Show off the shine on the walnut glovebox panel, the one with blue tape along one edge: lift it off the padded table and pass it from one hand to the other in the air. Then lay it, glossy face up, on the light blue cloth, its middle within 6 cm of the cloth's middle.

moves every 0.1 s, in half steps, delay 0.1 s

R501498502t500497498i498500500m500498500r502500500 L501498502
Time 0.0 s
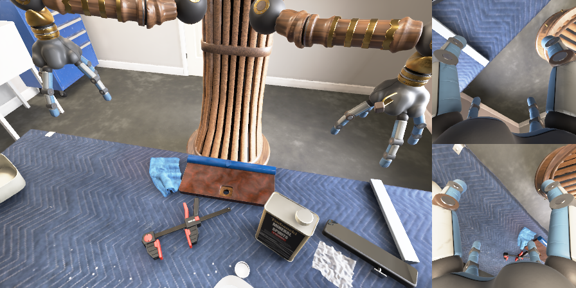C545 R380601410500600500598500482195t500390679i609500679m500609679r391500679e477543447 L618613375500600500402500518195t500610679i610500679m500390679r390500679e536548439

Rt500495498i493500502m500500499r507500502
Ri486500504m500499499r514500504
Ri486500504m500498500r514500504
Ri486500503m500497500r514500503
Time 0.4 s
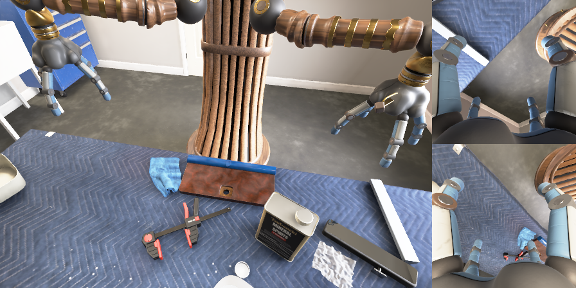C545 R380601410500600500598500482195t500386677i600500682m500608678r400500682e477543447 L619613375500600500402500518195t500610679i610500679m500390679r390500679e536548439

Ri486500503m500496501r514500503
Ri486500502m500496500r514500502
Ri486500502m500496501r514500502
Ri486500501m500496500r514500501
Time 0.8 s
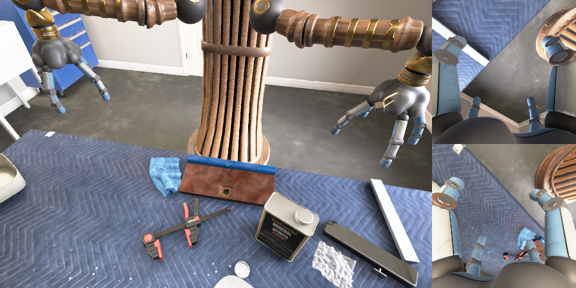C545 R380601410500600500598500482195t500386677i583500685m500603679r417500685e477543447 L618613375500600500402500518195t500610679i610500679m500390679r390500679e536548439

Ri486500500m500496500r514500500
Rt500499499i486500500r514500500
Rt500498499i486500499m500496500r514500499
Rt500498499i486500499m500496500r514500499
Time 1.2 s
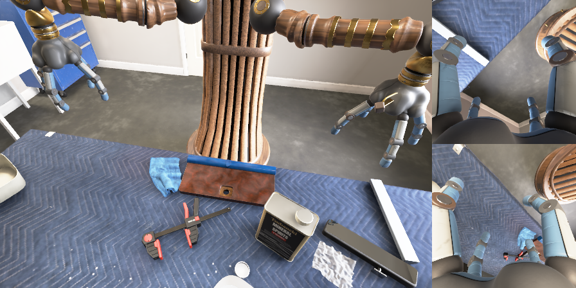C545 R380601410500600500598500482194t500385677i566500685m500599679r434500685e477543447 L619613375500600500402500518195t500610679i610500679m500390679r390500679e536548439

Rt500498500i486500499m500496500r514500499
Rt500498500i487500498m500496500r513500498
Rt500497500i487500498r513500498
R499498504t500497499i487500497r513500497
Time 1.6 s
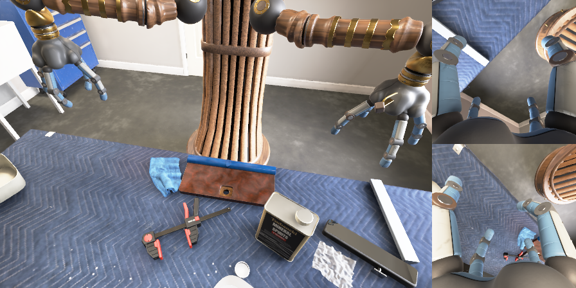C545 R380601410500600500598500482192t500382676i550500684m500594679r450500684e477543447 L619613375500600500402500518195t500610679i610500679m500390679r390500679e536548439

Ri487500497r513500497
Rt500499499i488500496r513500496
Rr513500496
Rt500499500r512500495
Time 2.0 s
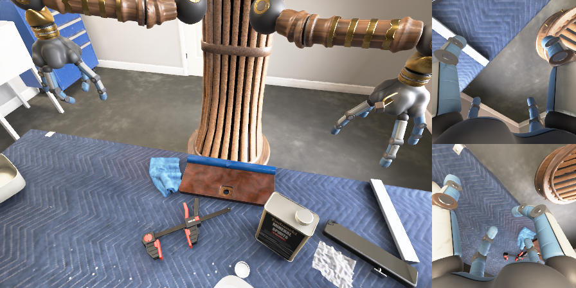C545 R380601410500600500598500482194t500380675i535500680m500593679r466500680e477543447 L619613375500600500402500518195t500610679i610500679m500390679r390500679e536548439

Rt500499500r512500495 Lt500505498i499500499m500500499r501500499
Rr512500494 Li486500504r514500504
Rr512500494 Lm500501499
Rr511500494 Li486500504m500503500r514500504
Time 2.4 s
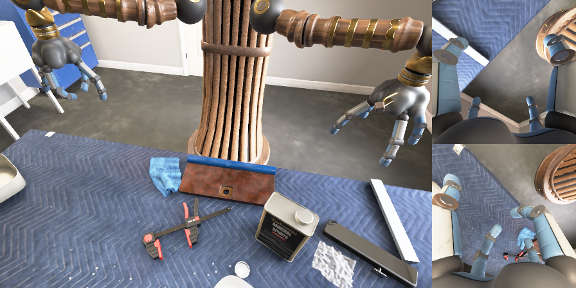C545 R380601410500600500598500482195t500378675i532500679m500593679r480500673e477543447 L619613375500600500402500518195t500614677i603500680m500391678r397500680e536548439

Rr511500493 Li486500503m500504501r514500503
Rr511500493 Li486500503m500504501r514500503
Rr510500492 Li486500502m500504500r514500502
Rr510500492 Li486500502r514500502
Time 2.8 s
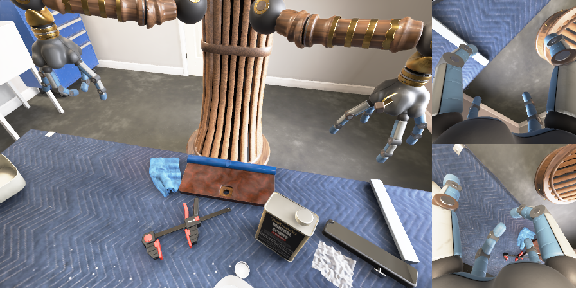C545 R380601410500600500598500482195t500378675i532500679m500593679r494500665e477543447 L619613375500600500402500518195t500615677i586500685m500395679r414500685e536548439

Rr510500492 Li486500501m500503500r514500501
Rr509500491 Li486500500m500504500r514500500
Rr509500491 Lt500501499i486500500m500505500r514500500
Rr509500491 Lt500502499i486500499r514500499
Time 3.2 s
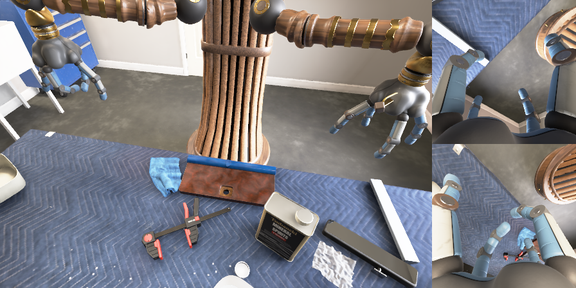C545 R380601410500600500598500482195t500378675i532500679m500593679r505500655e477543447 L619613375500600500402500518195t500615677i569500686m500400679r431500686e536548439

Rr508500491 Lt500502499i486500499r514500499
Rr508500490 Lt500502500i488500498r514500498
Rr507500490 Lt500502500i491500498r513500498
Rr507500490 L499498504t500503499i494500498r513500497
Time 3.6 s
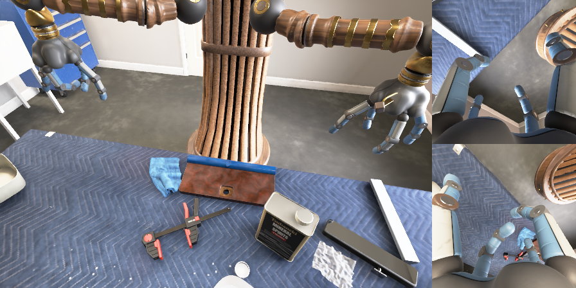C545 R380601410500600500598500482195t500378675i532500679m500593679r515500644e477543447 L619613375500600500402500518195t500617676i553500684m500403679r448500684e536548439

Rr506500490 Lt500503499i495500498r513500497
Rr506500490 Li495500498r513500496
Rr506500490 Li496500498r513500496
Rr505500489 Lt500501500i496500498r513500496
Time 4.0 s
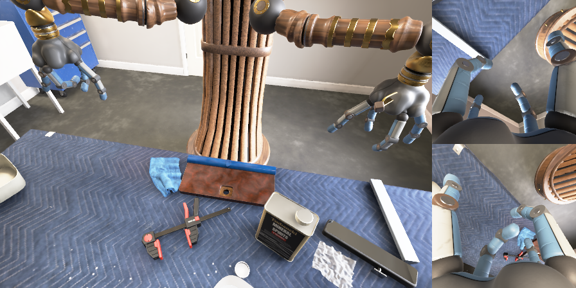C545 R380601410500600500598500482195t500378675i532500679m500593679r523500632e477543447 L618613375500600500402500518195t500621675i547500682m500403679r463500680e536548439

Rr503500491 Li496500498r512500495
R516500497501506497500r501500493 L491488503493506498500i497500498r512500495
R542500485504516492500r500500495 L476474504482518496500r512500494
R562500476507524489500r500500495e530472477 L468468507476524493500r512500494
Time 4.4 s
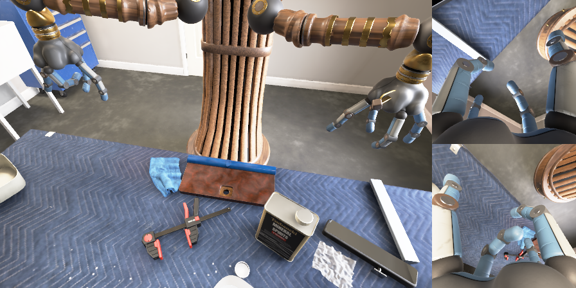C545 R383601409502600501598499478195t500378675i532500679m500593679r526500621e477543447 L617612375501600496402502522195t500622675i543500679m500403679r478500675e535549440

R575500472511528488500r500500495e534464471 L468466507475526494500r511500493
R582500469510530486500r500500495e534462471 L468466505475526496500r511500493
R584500466510530486500e532460472 L468468505475526496500r511500493
R582502469509530484500e529460473 L468468505475526496500r510500492
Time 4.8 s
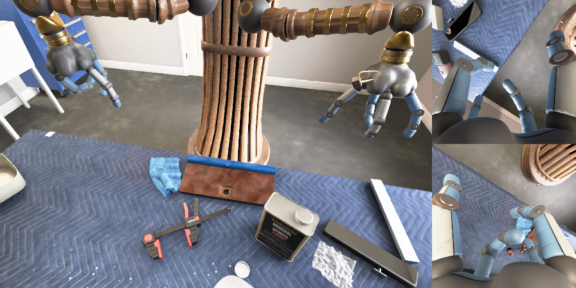C545 R400601403512599506590492457195t500378675i532500679m500593679r526500615e485536442 L610604376503597476409513540195t500622675i542500679m500403679r492500666e528553455

R580502470511530483500r500500499e525460474 L468468505477526495500r510500492
R580500470512530485500e525454470 L468468505477524495500r510500492
R580500468510530486500e532434459 L468468505475524496500r509500491
R580502470509530484500e529434462 L468468507475526494500r509500491
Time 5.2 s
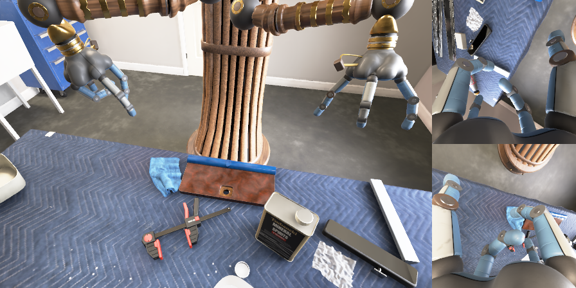C545 R419602395525596510575487436195t500378675i532500679m500593679r526500614e493527436 L602597375501591458419525553195t500622675i542500679m500403679r504500657e522554467

R582500469509530484500e523450475 L468468507475526494500r508500491
R580500470510530486500e519462483 L470466504475526496500r508500490
R580500470510530486500e518464485 L470466504475526496500r508500490
R580502470510530486500e516464486 L468468505475524496500r507500490
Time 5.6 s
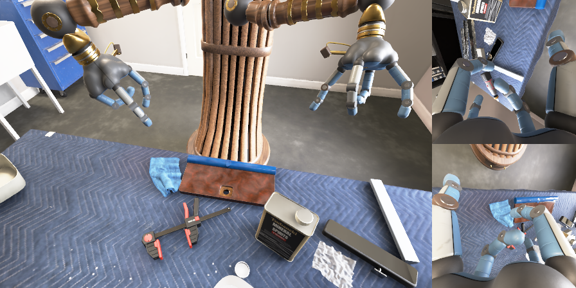C545 R440602387539591509553485417195t500378675i532500679m500593679r526500614e501513430 L594588376493580440434542563195t500622675i542500679m500403679r515500644e517553478

R580502470510530486500e517464488 L468470505475524496500r507500490
R581500472509530484500e515466488 L470470504475526494500r506500490
R581500472507532485500e516466490 L470468504475526494500r506500489
R579502472508532487500e516468492 L468468505475526496500r505500489
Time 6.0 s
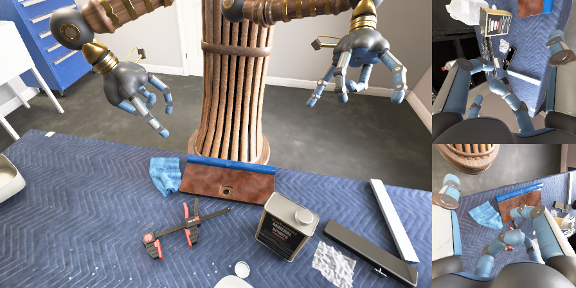C545 R457603381550587506533487407195t500378675i532500679m500593679r526500614e505507428 L588582376485569429447555565195t500622675i542500679m500403679r522500633e515553484

R580502470510530486500e514468493 L470468504475526496500r504500490
R582500469509530484500e514470493 L469468502475526494500r502500492
R581500472507530485500e515470495 L469468502475526494500r501500494
R577502473508530487500e516476498 L470468504475526496500r500500495
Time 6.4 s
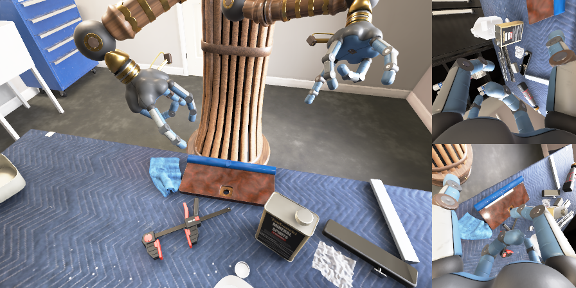C545 R475603373560580499508492401195t500378675i532500679m500593679r526500614e509500427 L581575376473555421463570561195t500622675i542500679m500403679r527500622e515553489

R575500474508528487500e519488506 L470468504475526496500r500500495e509506501
R564500477507524489500 L469470502475526494500r500500495e498498484
R551500482505520490500 L471470502475524496500r499500496e502500482
R530500489504514492500 L477478502482518498500e508504493
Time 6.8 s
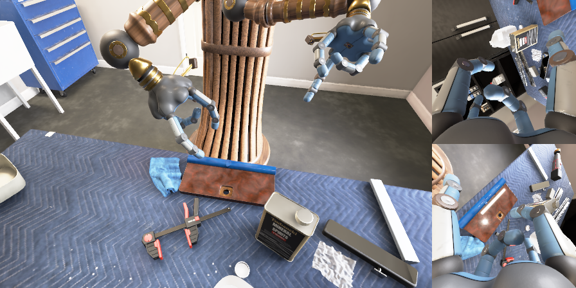C545 R491604367566575491487499401195t500378675i532500679m500593679r526500614e514495428 L573567376459541419478582553195t500622675i542500679m500403679r526500616e515554490

R510498499 L489490504
Lr500500499
hold
hold
hold
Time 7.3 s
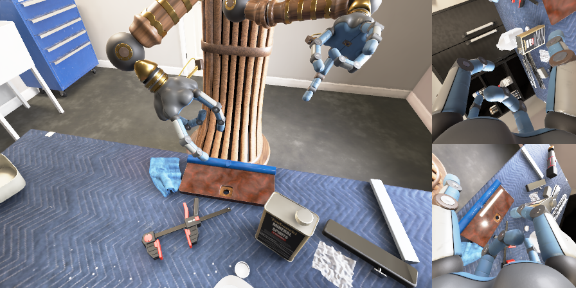C545 R494604366567573489483500401195t500378675i532500679m500593679r526500614e515494428 L571565376455537419481585549195t500622675i542500679m500403679r526500613e516554489

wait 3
R499500503
R499508503e498514501 L499506503e504510499
R499520503e498526501 L499518503e504524499
R499532503e497536499 L499532503e504536499
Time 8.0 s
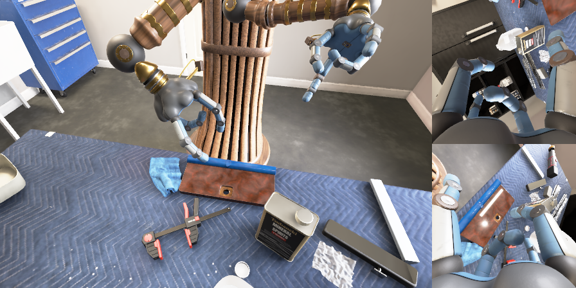C545 R494605366567574489483500401195t500378675i532500679m500593679r526500614e515495428 L571567376455537419481585550195t500622675i542500679m500403679r526500613e516555489

R498542501e495542498 L499542503e502542499
R499550503e493550498 L499550503e502542499
R497548503e494550500 L499548503e501542497
R497542503e496544499 L499540503e501542497
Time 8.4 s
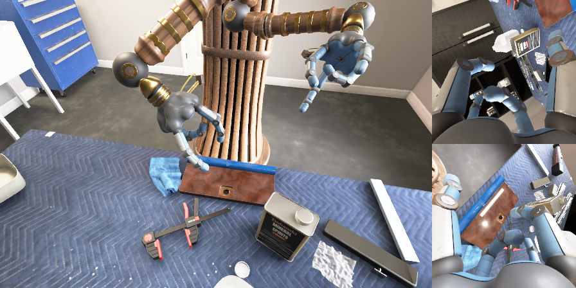C545 R494616366567574489483500401195t500378675i532500679m500593679r526500614e514504428 L571577376455537419481585550195t500622675i542500679m500403679r526500613e516563489

R499536503e497540499 L499536503e504542499
R499536503e497540499 L499536503e504542499
R499540503e497542499 L499540503e502542499
R499542503e496544499 L499542503e502542499
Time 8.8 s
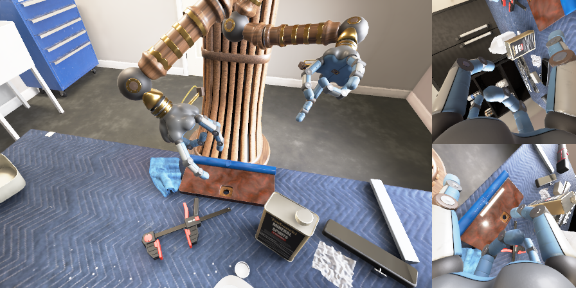C545 R494625366567574489483500401195t500378675i532500679m500593679r526500614e514513428 L571586376455537419481585550195t500622675i542500679m500403679r526500613e516572489

R498538501e497540499 L499538503e504542499
R498536501e497540499 L499536503e504542499
R499538503e497542499 L499538503e502542499
R499536503e499540498 L499536503e503542497
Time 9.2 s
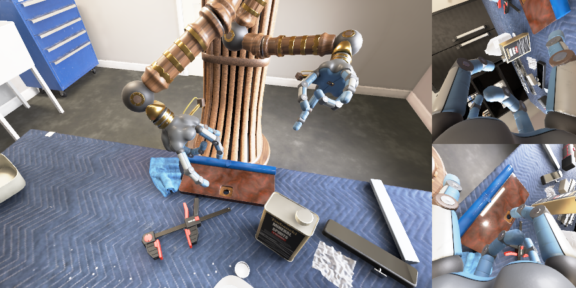C545 R494634366567574489483500401195t500378675i532500679m500593679r526500614e514523428 L571596376455537419481585550195t500622675i542500679m500403679r526500613e516582489

R501524502e501532497 L499524503e503542497
R501510502 L499510503
hold
hold
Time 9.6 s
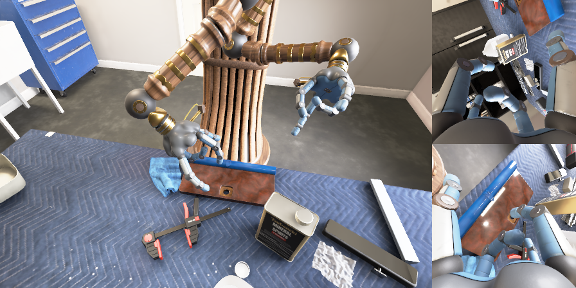C545 R494639366567573489483500401195t500378675i532500679m500593679r526500614e515529428 L571600376455537419481585549195t500622675i542500679m500403679r526500613e516590489

hold
hold
R502526499
R506552498
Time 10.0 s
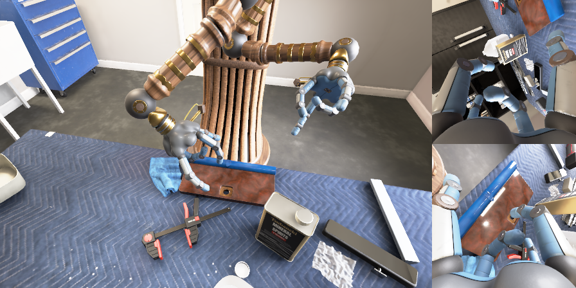C545 R494639366567573489483500401195t500378675i532500679m500593679r526500614e515529428 L571600376455537419481585550195t500622675i542500679m500403679r526500613e516589489

R506558498498500501500
R505548496
R506536498e482520498
R504526501501500502500
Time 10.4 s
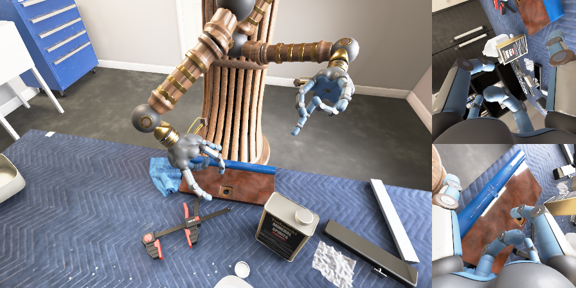C545 R496652365567574489484500401195t500378675i532500679m500593679r526500614e511537429 L571600376455537419481585550195t500622675i542500679m500403679r526500613e516589489

hold
R499502503
hold
hold
hold
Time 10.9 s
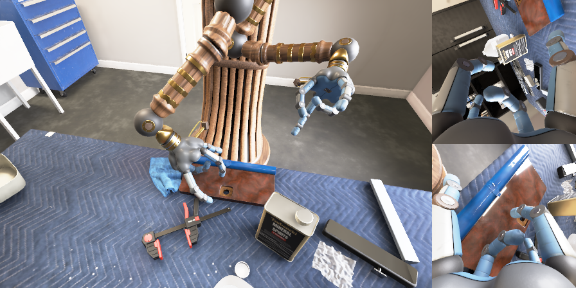C545 R496654365566574489484500401195t500378675i532500679m500593679r526500614e510538429 L571600376455537419481585550195t500622675i542500679m500403679r526500613e516589489

R498502501
R498504501
R499506503
R499506503
R499508503
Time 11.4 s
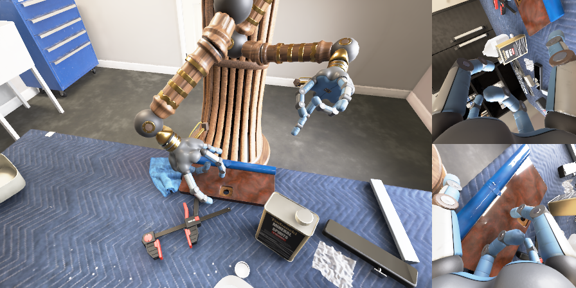C545 R496655364566574489484500401195t500378675i532500679m500593679r526500614e509539429 L571600376455537419481585550195t500622675i542500679m500403679r526500613e516589489

R499506503
hold
hold
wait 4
R501498502
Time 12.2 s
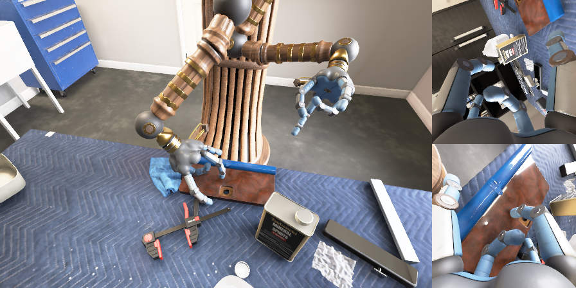C545 R496657365566574489484500401195t500378675i532500679m500593679r526500614e509540429 L571600376455537419481585550195t500622675i542500679m500403679r526500613e516589489

hold
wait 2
Rt500506502m500486501
Rt500524509
Rt500524509m500495503
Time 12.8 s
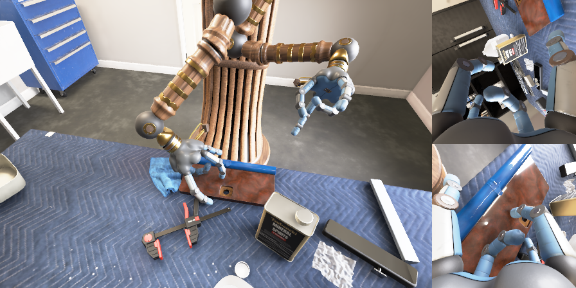C545 R496657365566574489484500401190t500380676i532500679m500590679r526500614e509540429 L571600376455537419481585550195t500622675i542500679m500403679r526500613e516589489

Rt500527507m500501499
Rt500528504m500493499
Rt500503500m500486500
Rt500495496m500495503
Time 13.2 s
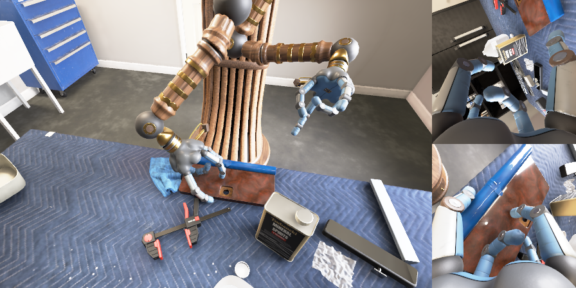C545 R496657365566574489484500401157t500409685i532500679m500585680r526500614e509540429 L571600376455537419481585550195t500622675i542500679m500403679r526500613e516589489

Rt500522501m500495503
Rt500527503
Rt500523503m499495501
Rt500516502m498485501
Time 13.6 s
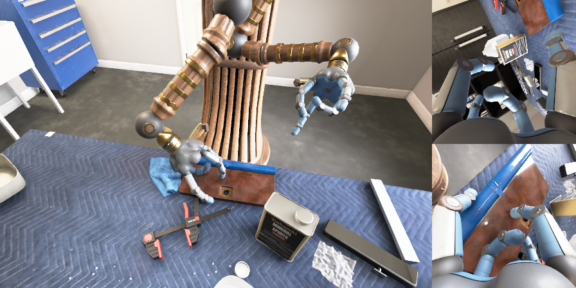C545 R496656365566574489484500401154t500415684i532500679m501588682r526500614e509540429 L571600376455537419481585550195t500622675i542500679m500403679r526500613e516589489

Rt500512501m499481502
Rt500524499m500489501
Rt500525500
hold
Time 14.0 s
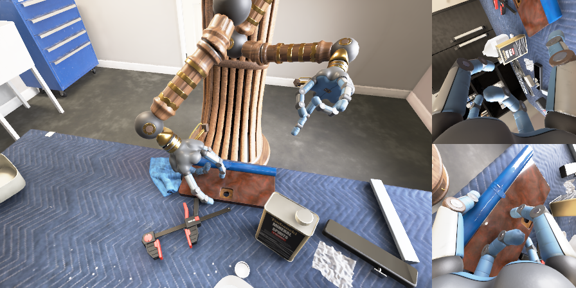C545 R496656365566574490484501401153t500419685i532500679m501592681r526500614e508540429 L571600376455537419481585550195t500622675i542500679m500403679r526500613e516589489

Rt500519500m499482502
Rm499479503
Rt500516500m499478503
hold
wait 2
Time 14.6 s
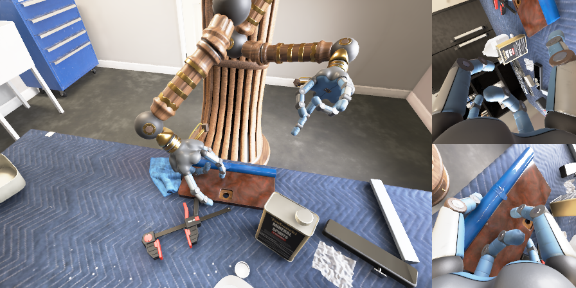C545 R496656365567574490484501401153t500424686i532500679m500596680r526500614e508540429 L571600376455537419481585550195t500622675i542500679m500403679r526500613e516589489

hold
Re500510506
Re505528520
Re508542529
Re507548533
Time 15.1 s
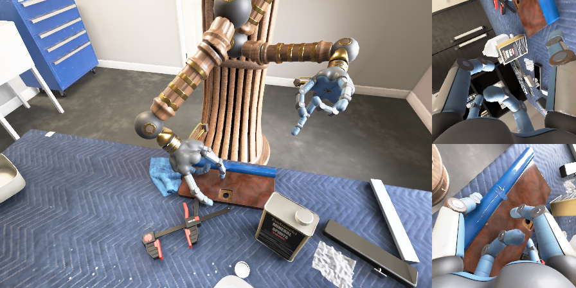C545 R496656365567574490484501401153t500424686i532500679m500596680r526500614e509542431 L571600376455537419481585550195t500622675i542500679m500403679r526500613e516589489

Re504548535
Re501546534
Re497546533
Re495546534
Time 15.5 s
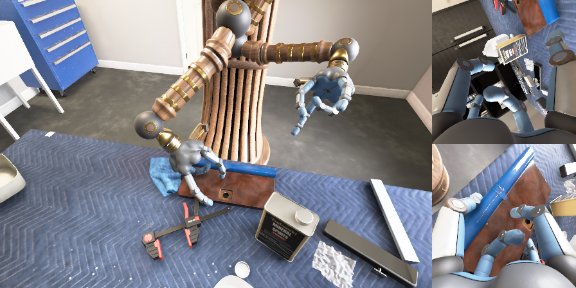C545 R496656365566574490484501401153t500424686i532500679m500596680r526500614e510552438 L571600376455537419481585550195t500622675i542500679m500403679r526500613e516589489

Re493546534
Re489546534
Re486544532
Re483542531
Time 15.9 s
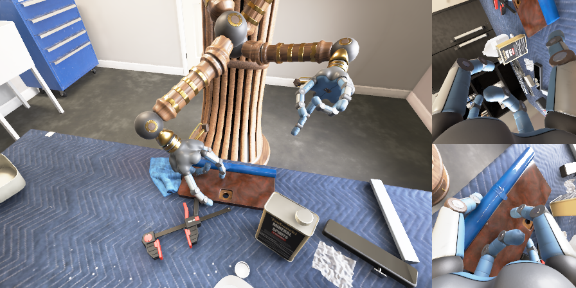C545 R496656365566574490484501401153t500424686i532500679m500596680r526500614e509562446 L571600376455537419481585550195t500622675i542500679m500403679r526500613e516589489

Re482542532
R500500500e479542531
Re476540529
Re476538529
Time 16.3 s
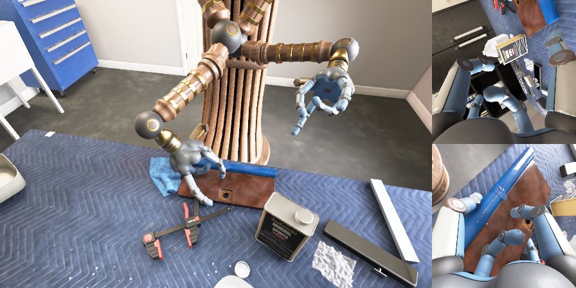C545 R496656365566574490484501401153t500424686i532500679m500596680r526500614e506570453 L571600376455537419481585550195t500622675i542500679m500403679r526500613e516589489

Re474536528
Re471536527
Re469534528
Re469532526
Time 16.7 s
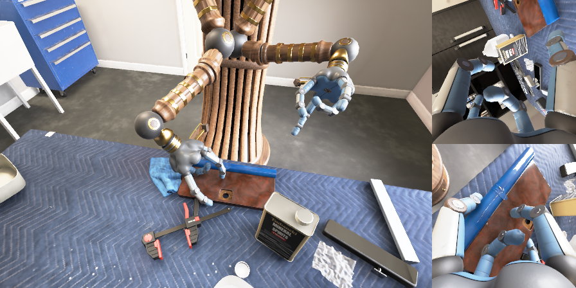C545 R496656365566574490484501401153t500424686i532500679m500596680r526500614e500578459 L571600376455537419481585550195t500622675i542500679m500403679r526500613e516589489

Re466530525
Re466528523
Re465526521
Re465526521
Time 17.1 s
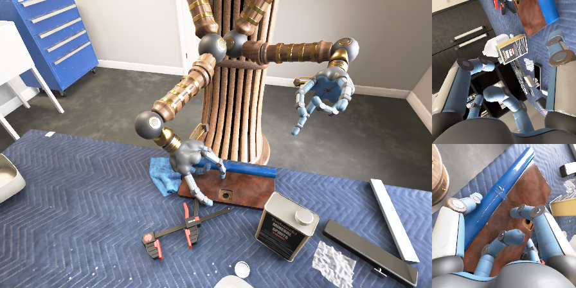C545 R496656365566574490484501401153t500424686i532500679m500596680r526500614e493585464 L571600376455537419481585550195t500622675i542500679m500403679r526500613e516589489

Re464524519
Re464520517
Re464518517
Re463518515
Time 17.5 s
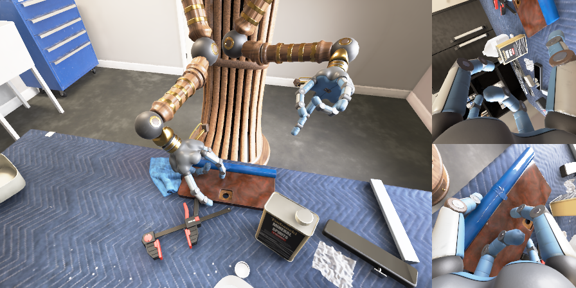C545 R496656365566574490484501401153t500424686i532500679m500596680r526500614e486590468 L571600376455537419481585550195t500622675i542500679m500403679r526500613e516589489

Re465516514
Re466514512
Re468512511
Re468510511
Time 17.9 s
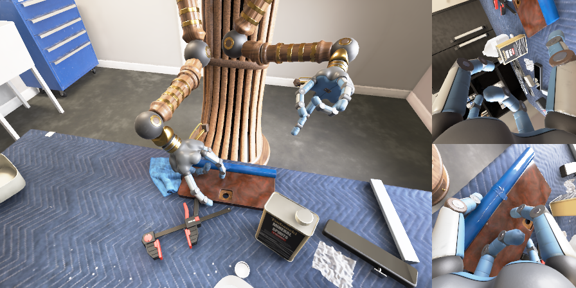C545 R496656365566574490484501401153t500424686i532500679m500596680r526500614e478593471 L571600376455537419481585550195t500622675i542500679m500403679r526500613e516589489

Re469510509
Re471510508
Re473508507
Re473506507
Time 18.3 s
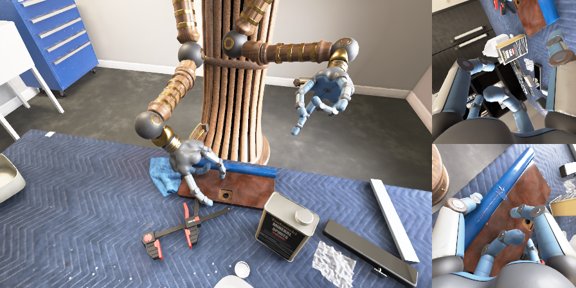C545 R496656365566574490484501401153t500424686i532500679m500596680r526500614e471595473 L571600376455537419481585550195t500622675i542500679m500403679r526500613e516589489

Re472504505
Re474504505
Re476504504
Re478504504
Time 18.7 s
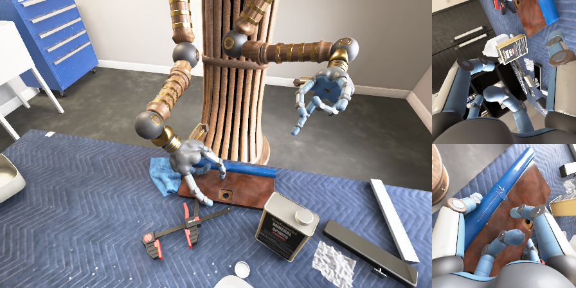C545 R496656365566574490484501401153t500424686i532500679m500596680r526500614e466596474 L571600376455537419481585550195t500622675i542500679m500403679r526500613e516589489

Re480504505
R501496502494500502500
R501492502494500506500
R501490502490500508500
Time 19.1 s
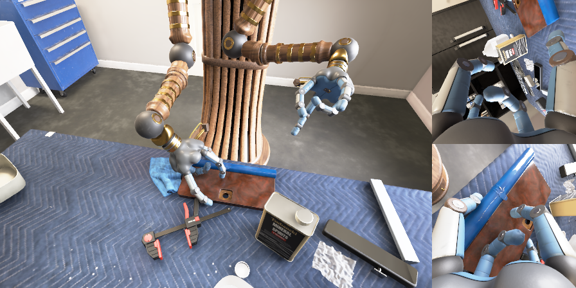C545 R496656365566575489484500401152t500425686i532500679m499597680r526500614e462597476 L571600376455537419481585550195t500622675i542500679m500403679r526500613e516589489

R501486502486500509500
R499480504482500509500
R502476506476500510500
R503474508472500512500
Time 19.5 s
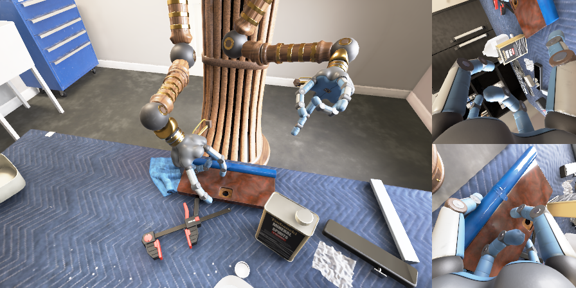C545 R496654365561578482485489402152t500425686i532500679m498597680r526500614e462599481 L571600376455537419481585550195t500622675i542500679m500403679r526500613e516589489

R503472509468500511500
R502470512466498512500
R502470512465498510500
R505472513463498509500
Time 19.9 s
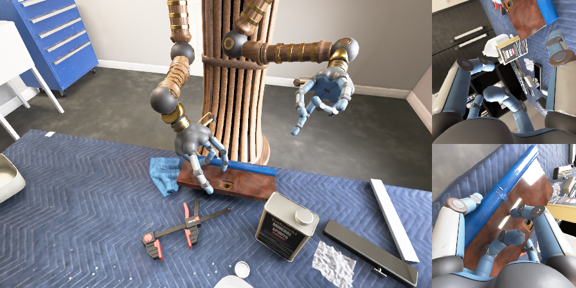C545 R497648366553577464488465407152t500425686i532500679m498597680r526500614e459603494 L571600376455537419481585550195t500622675i542500679m500403679r526500613e516589489

R505474515463496509500
R506476517463496509500
R506478517463496509500
R507478519463496509500
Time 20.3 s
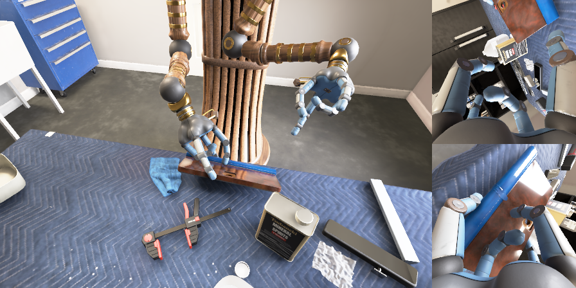C545 R498643368549568446494440420152t500424686i532500679m498597680r526500614e455605508 L571600376455537419481585550195t500622675i542500679m500403679r526500613e516589489

R505480520463496509500
R505482520463496509500
R507482521463496509500
R507486521462496507500
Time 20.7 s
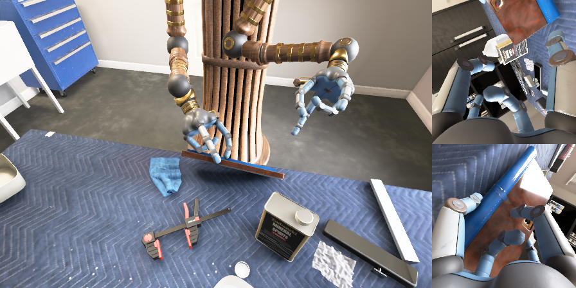C545 R499638372547554430502421439152t500424686i532500679m498596680r526500614e449605522 L571600376455537419481585550195t500622675i542500679m500403679r526500613e516589489

R505490521461494505500
R505492521461494505500
R505492521463494504500 L495500504499502498500
R503492520467496503500 L473502507496504499500
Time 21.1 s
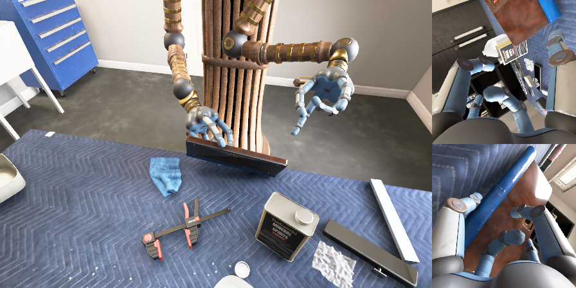C545 R500636376548536420509407464152t500424686i532500679m499596680r526500614e444603533 L571600376455537419481585550195t500622675i542500679m500403679r526500613e516589489

R500488517473498503500 L446504510491508499500
R499468509485500501500 L426508513490510497500
R493444505495500498500 L416510515489512498500
R477426502498498494500 L413510518489512498500e442454522
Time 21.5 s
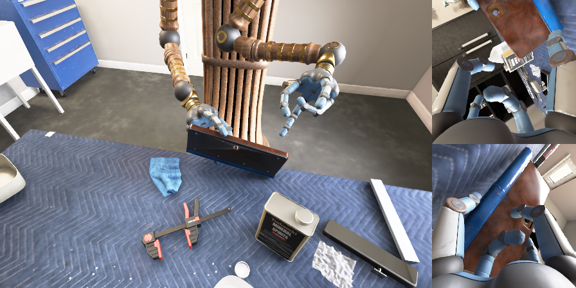C545 R500630378548524416511403479153t500422686i532500679m501595681r526500614e438602537 L555602378449532420487589544195t500622675i542500679m500403679r526500613e506583495

R455428503497498492500r499500499e489494512 L415510517489512498500e441450514
R431448503495500491500 L414508515489514498500e453458523
R414470503495500491500 L414508515488514496500e468468535
R410482502497498491500 L414508515488512496500e467466533
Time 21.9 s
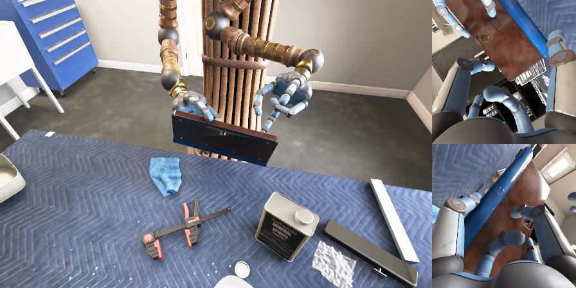C545 R488619378550522416508402480153t500422686i532500679m501595681r526500612e436601540 L538604381443527422492592537195t500622675i542500679m500403679r526500613e497575498

R409486500496498489500r500500501 L412508516489512498500e457454511
R407492501494500489500r500500502 L414508515489514498500e463456509
R409492500495500491500r500500501 L416510515489514498500
R413490501497500491500r500500501 L417510516489514498500
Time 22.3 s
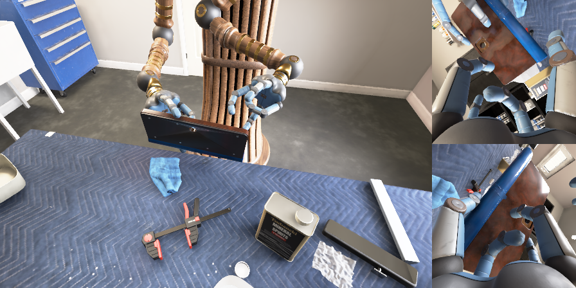C545 R466617378552517416502402482153t500422686i532500679m501595681r526500613e429599541 L517606384437521426498596529195t500622675i542500679m500403679r526500613e488565503

R420490503497500491500 L417510516489512498500e485478529
R435492502495500493500 L421508515490512497500e470462504
R454494501 L424506514491512499500e473464497
R477496500499500496500 L439506509491510499500e487480507
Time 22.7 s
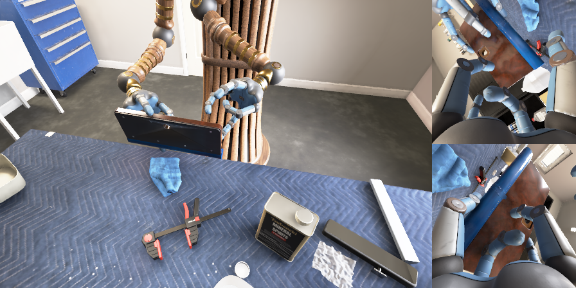C545 R450616378553513416498401484153t500422686i532500679m501595681r526500614e430600540 L498608388430516430502598521195t500622675i542500679m500403679r526500613e484559508

R496496501 L460504508495506498500
L481500507497504499500
hold
R503496501499502496500
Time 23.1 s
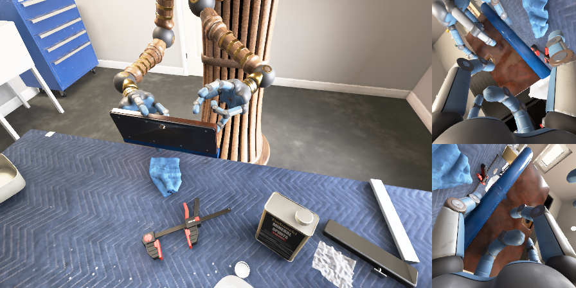C545 R448616378553513416498401484153t500422686i532500679m501595681r526500614e430600539 L490609389428514433504599517195t500622675i542500679m500403679r526500613e482556510

hold
hold
hold
hold
R505494502 L505498502
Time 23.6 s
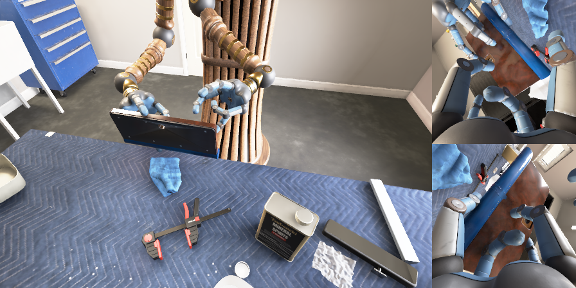C545 R448616378552512416497401484153t500422686i532500679m501595681r526500614e431600540 L490609389427514433504599517195t500622675i542500679m500403679r526500613e482556510

hold
hold
R503496501 L500500500
L485504486499500503500
L466508470497502503500
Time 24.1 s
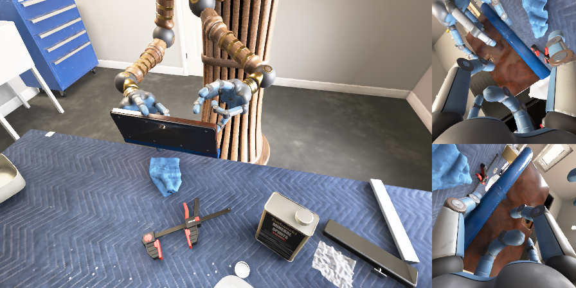C545 R448616378552512416497401484153t500422686i532500679m501595681r526500614e431600540 L490609389427514433504599517195t500622675i542500679m500403679r526500613e482556510

L452512455495502504500
L446512449495502504500
L452510453e493498468
L464506464
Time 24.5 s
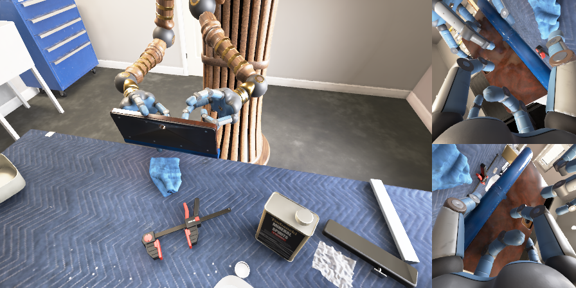C545 R448616378552512416497401484153t500422686i532500679m501595681r526500614e431600540 L480611379426510434501599513195t500622675i542500679m500403679r526500613e483558505

L474502475
L483500483
L492498490
hold
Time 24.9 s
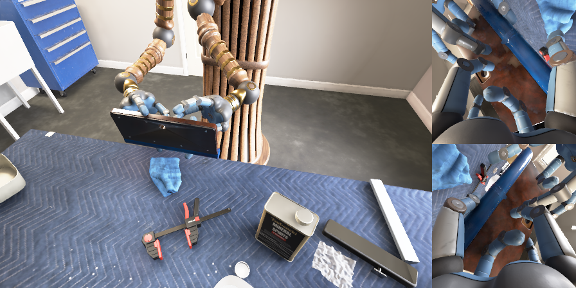C545 R448616378552512416497401484153t500422686i532500679m501595681r526500614e430600540 L473613372426510434501599513195t500622675i542500679m500403679r526500613e482558500

hold
hold
Lt500494502m500514502
Lt500476509
Lt500476509m500505503
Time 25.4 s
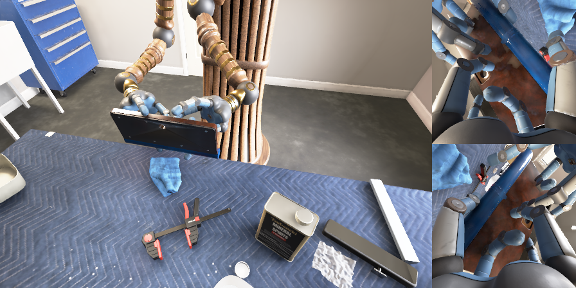C545 R448616378552512416497401484153t500422686i532500679m501595681r526500614e431600540 L473613372426510434501599513195t500620676i542500679m500405679r526500613e482557500

Lt500473507m500514501
Lt500472505m500514501
Lt500472503m500514501
R503498503499498498500 Lt500472502m500514500
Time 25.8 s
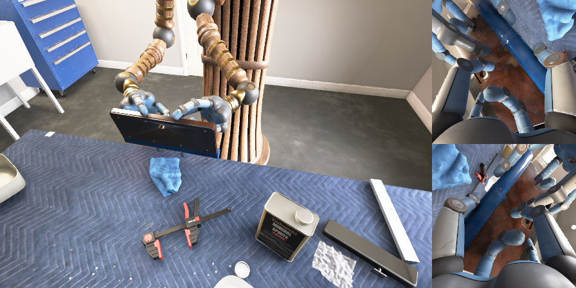C545 R448616378552512416497401484153t500423686i532500679m499595681r526500614e431600540 L473613372426510434502599513156t500593685i542500679m500417681r526500613e482557500

Lt500472501m499515500
Lt500472500
Lt500472500
Lt500472499
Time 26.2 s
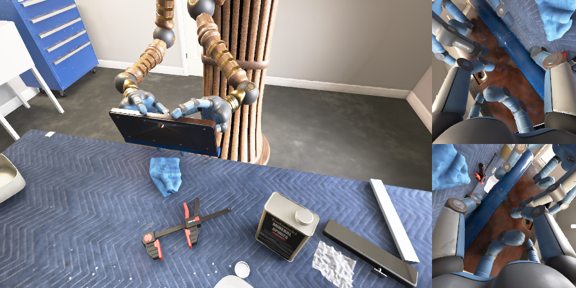C545 R448616378553511416496401485152t500425686i532500679m498597680r526500614e431600539 L473613372426511434502599514153t500584685i542500679m501411681r526500613e482557500

Lt500472499
Rt500488497m500503500r500500499
Rt500479497m500509498
Rt500479497m501513496
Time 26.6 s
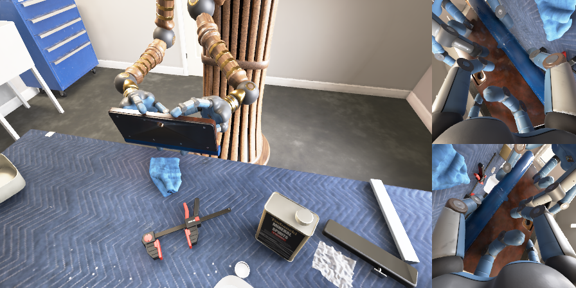C545 R448616378553510416495401485154t500426685i532500679m498599680r526500614e431600539 L473613372426511434503599513152t500580685i542500679m502408680r526500613e482558500

R503500501501500504500t500479495m502513495
Rt500479493m502509497
Rt500488495m501504499
Rt500499498
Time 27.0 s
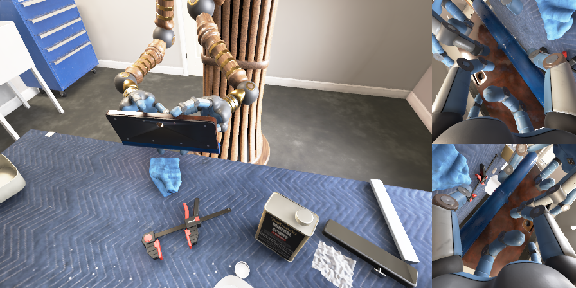C545 R448616378553512416497401484195t500393678i532500679m500615675r526500613e431600539 L473613372426511434503599513152t500578685i542500679m501407680r526500613e482557500

Rt500506501m500501500
Rt500506501m500502500
hold
Rm500501500
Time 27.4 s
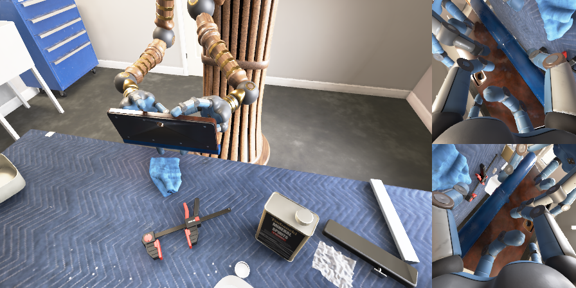C545 R448616378553512416497401484195t500396678i532500679m500616675r526500613e431600539 L473613372426511434502599513152t500578685i542500679m501407680r526500613e482557500

hold
hold
R494494532
R484488563 L499496504
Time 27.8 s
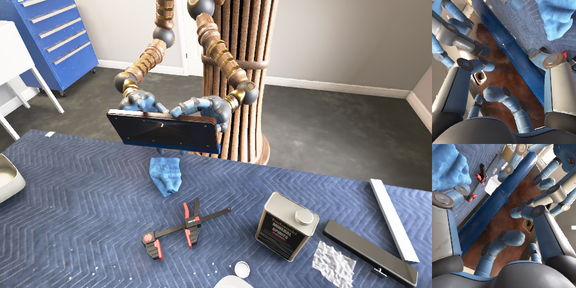C545 R448616378553512416497401484195t500398678i532500679m500617675r526500613e431600539 L473613372426511433503599513152t500578685i542500679m501407680r526500613e482557500

R468484577 L491498518500494500500
R459482576e481474562 L482500534501490497500
R449480567e484476550 L470504549501486497500
R445478555e490482537 L462512560502482495500
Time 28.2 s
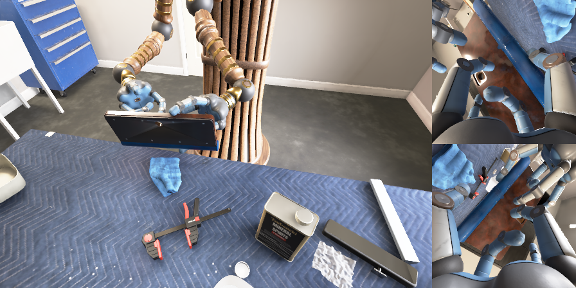C545 R441613393552512416497401484195t500398678i532500679m500617675r526500613e426594554 L471614375429512431504599514152t500578685i542500679m501407680r526500613e480554505

R451482543e494488525 L460528563502478493500
R463486532e495492517 L465542557502478493500
R483490517e498496507 L474552541504480494500
L486554522504482494500
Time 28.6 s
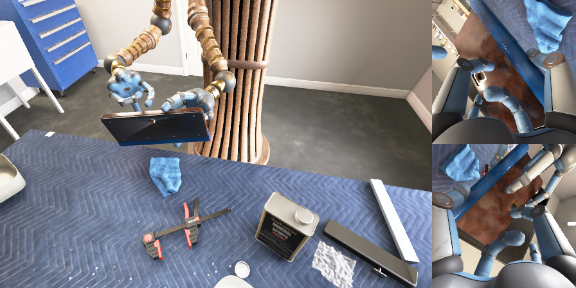C545 R430610403553512416497401484195t500398678i532500679m500617675r526500613e424591561 L462620388441517421508598516152t500578685i542500679m501407680r526500613e475542517

L495546510501490497500
L499534504501496502500e504514488
L503522503
L503514501
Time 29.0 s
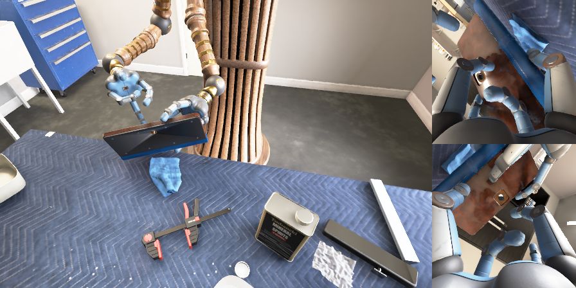C545 R430609403553512416497401484195t500398678i532500679m500617675r526500613e424591561 L461632390449521416510598518152t500578685i542500679m501407680r526500613e475542517

L501506496511500502500
L500500489522498503500
R501498502 L502496482530496502500
L505498479535496503500e463436443
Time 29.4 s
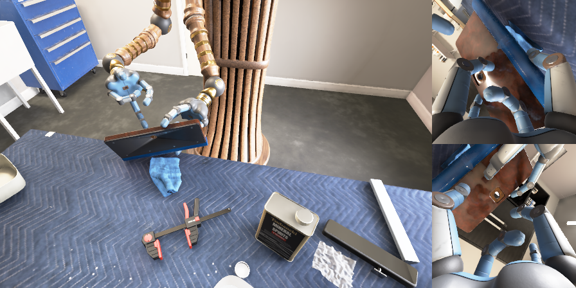C545 R429609404553512416497401484195t500398678i532500679m500617675r526500613e424591561 L460635388450530419510595529152t500578685i542500679m501407680r526500613e472536512

L505500479535494505500e466434438
L503502480537494504500e478454450
L504504482537496504500e486466460
L505506483535496505500e490476455
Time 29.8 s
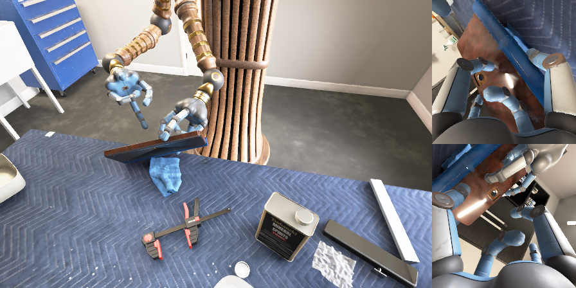C545 R429609403553512416497401484195t500398678i532500679m500617675r526500613e424591561 L461636384453549427506585552152t500577685i542500679m499406680r526500613e467527503

L506510481535496505500e492480448
L506512481537496504500e495482443
L507514483537498504500e498486439
L505514485535498505500e502492438
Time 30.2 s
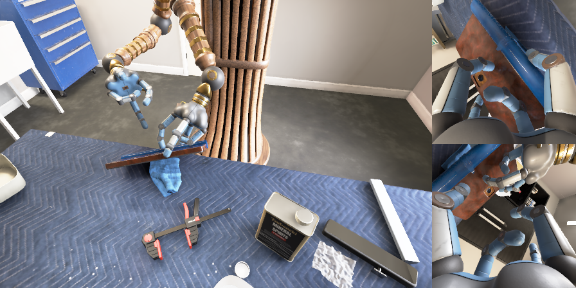C545 R429609404553512416497401484195t500398678i532500679m500617675r526500613e424591562 L462640380453566441501567574151t500576685i542500679m497405679r526500613e465523492

L506516487535498505500e505500441
L506516487535498505500e510512444
L506516487536498506500e514522449
L505516490536500506500e517518439
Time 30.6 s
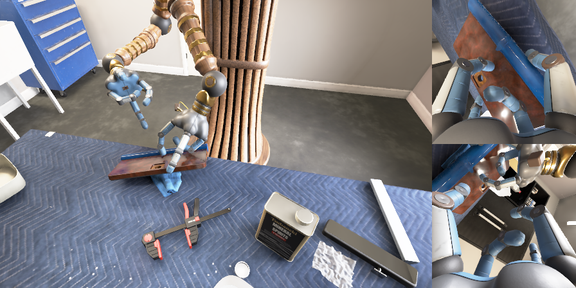C545 R429609404553512416497401484195t500398678i532500679m500617675r526500613e424591562 L462645377451578461497543590151t500575685i542500679m497404679r526500613e466523479

L506516492534500507500e518516436
L504514492530500508500e521522444
L506512494526500508500e523520443
L505510496522502507500
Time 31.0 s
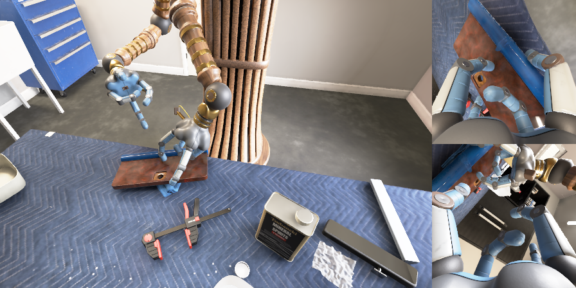C545 R429609403553512416497401484195t500398678i532500679m500617675r526500613e424591562 L463650375447583482494518598151t500574685i542500679m497403679r526500613e470528466

L503508497515502507500
L504506499511500507500
L504504501506500506500
L503502501505500507500
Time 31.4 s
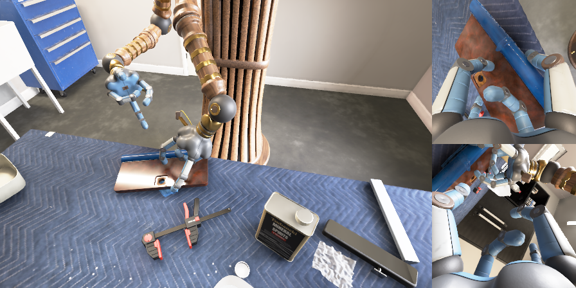C545 R429609404553512416497401484195t500398678i532500679m500617675r526500613e424591562 L463653375443582494494503600151t500574685i542500679m497403679r526500613e475530455

hold
L503498501
hold
hold
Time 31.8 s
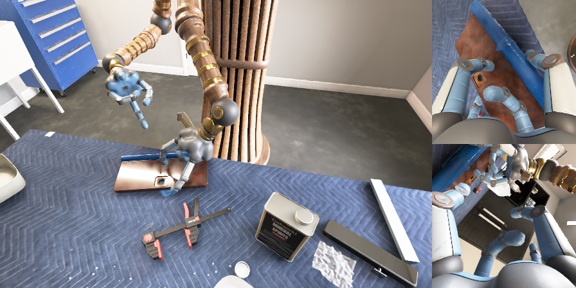C545 R429609404553512416497401484195t500398678i532500679m500617675r526500613e424591562 L463654375441581495494502600151t500574685i542500679m499403679r526500613e476531454

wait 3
L501496502
hold
hold
Lt500508498m500497500
Lt500521497m500493499
Lt500521497m501491498
Lt500521496m501492498
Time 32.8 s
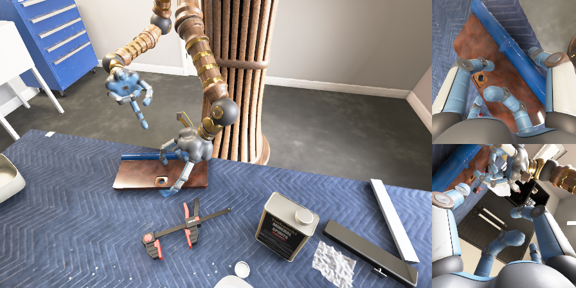C545 R429609404553512416497401484195t500398678i532500679m500617675r526500613e424591562 L463653375441581495494502600169t500587683i542500679m499399679r526500613e475531454

Lt500518494m501495499
Lt500507497
Lt500499499m500498500
L503498501t500494501m500498500
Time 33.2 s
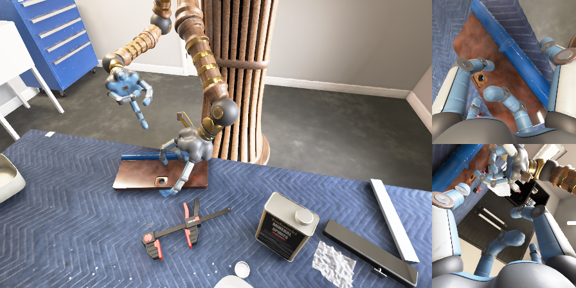C545 R429609404553512416497401484195t500398678i532500679m500617675r526500613e424591562 L463653375441581495494501600193t500605678i542500679m500392677r526500613e476531454

Lt500495500m500498500
Lt500497500m500497500
Lm500497500
Lt500499500m500497499
L503494501m500496499
L505470502
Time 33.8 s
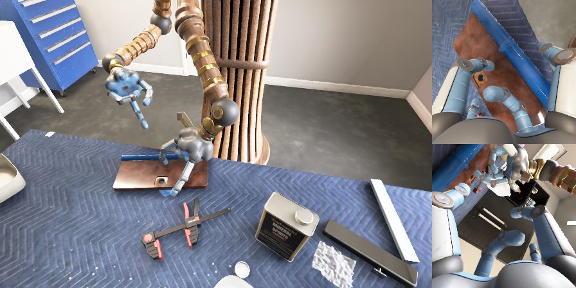C545 R429609404553512416497401484195t500398678i532500679m500617675r526500613e424591562 L463653375441581495494501600191t500598679i542500679m500387677r526500613e476531453

L510444503e485464505
L520422503e482450504
L533410503e482446504
L544410504e485448501
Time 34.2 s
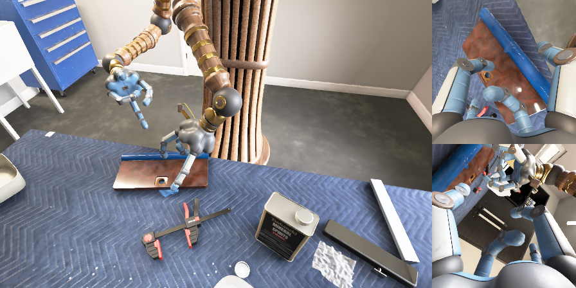C545 R429609404553512416497401484195t500398678i532500679m500617675r526500613e424591562 L465642375441580495493501600194t500598679i542500679m500384676r526500613e473523455

L553418505500502500500e490458497
L550432504e494468496
L540450505e498480494
L524472502500500500500e499486496
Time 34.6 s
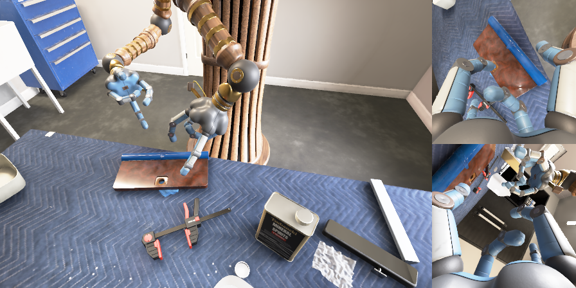C545 R429609404553512416497401484195t500398678i532500679m500617675r526500613e424591562 L475624376441581495494502600194t500598679i542500679m500384676r526500613e470514455

hold
L503498501
hold
hold
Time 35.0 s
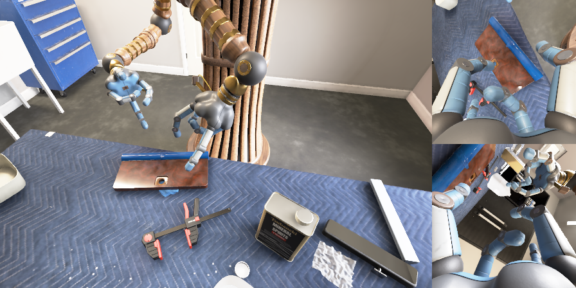C545 R429609404553512416497401484195t500398678i532500679m500617675r526500613e424591562 L478621376441581495494502600194t500598679i542500679m500384676r526500613e470512455

hold
hold
hold
hold
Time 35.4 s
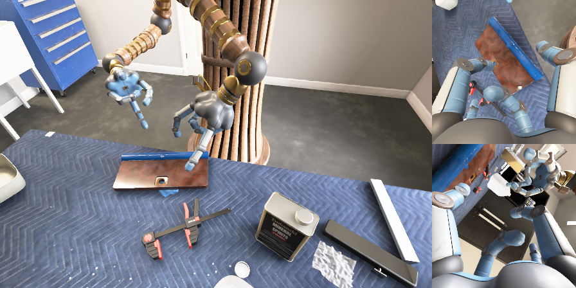C545 R429609404553512416497401484195t500398678i532500679m500617675r526500613e424591562 L478621376441581495494502600194t500598679i542500679m500384676r526500613e470512455

hold
hold
hold
hold
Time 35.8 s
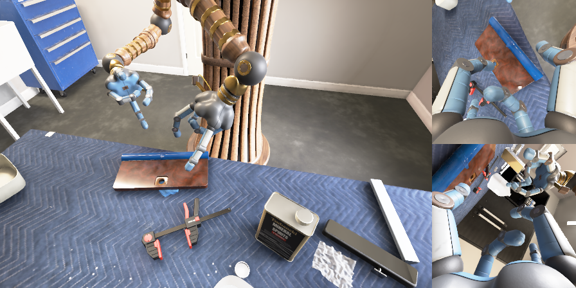C545 R429609404553512416497401484195t500398678i532500679m500617675r526500613e424591562 L478621376441581495494502600194t500598679i542500679m500384676r526500613e470512455

done
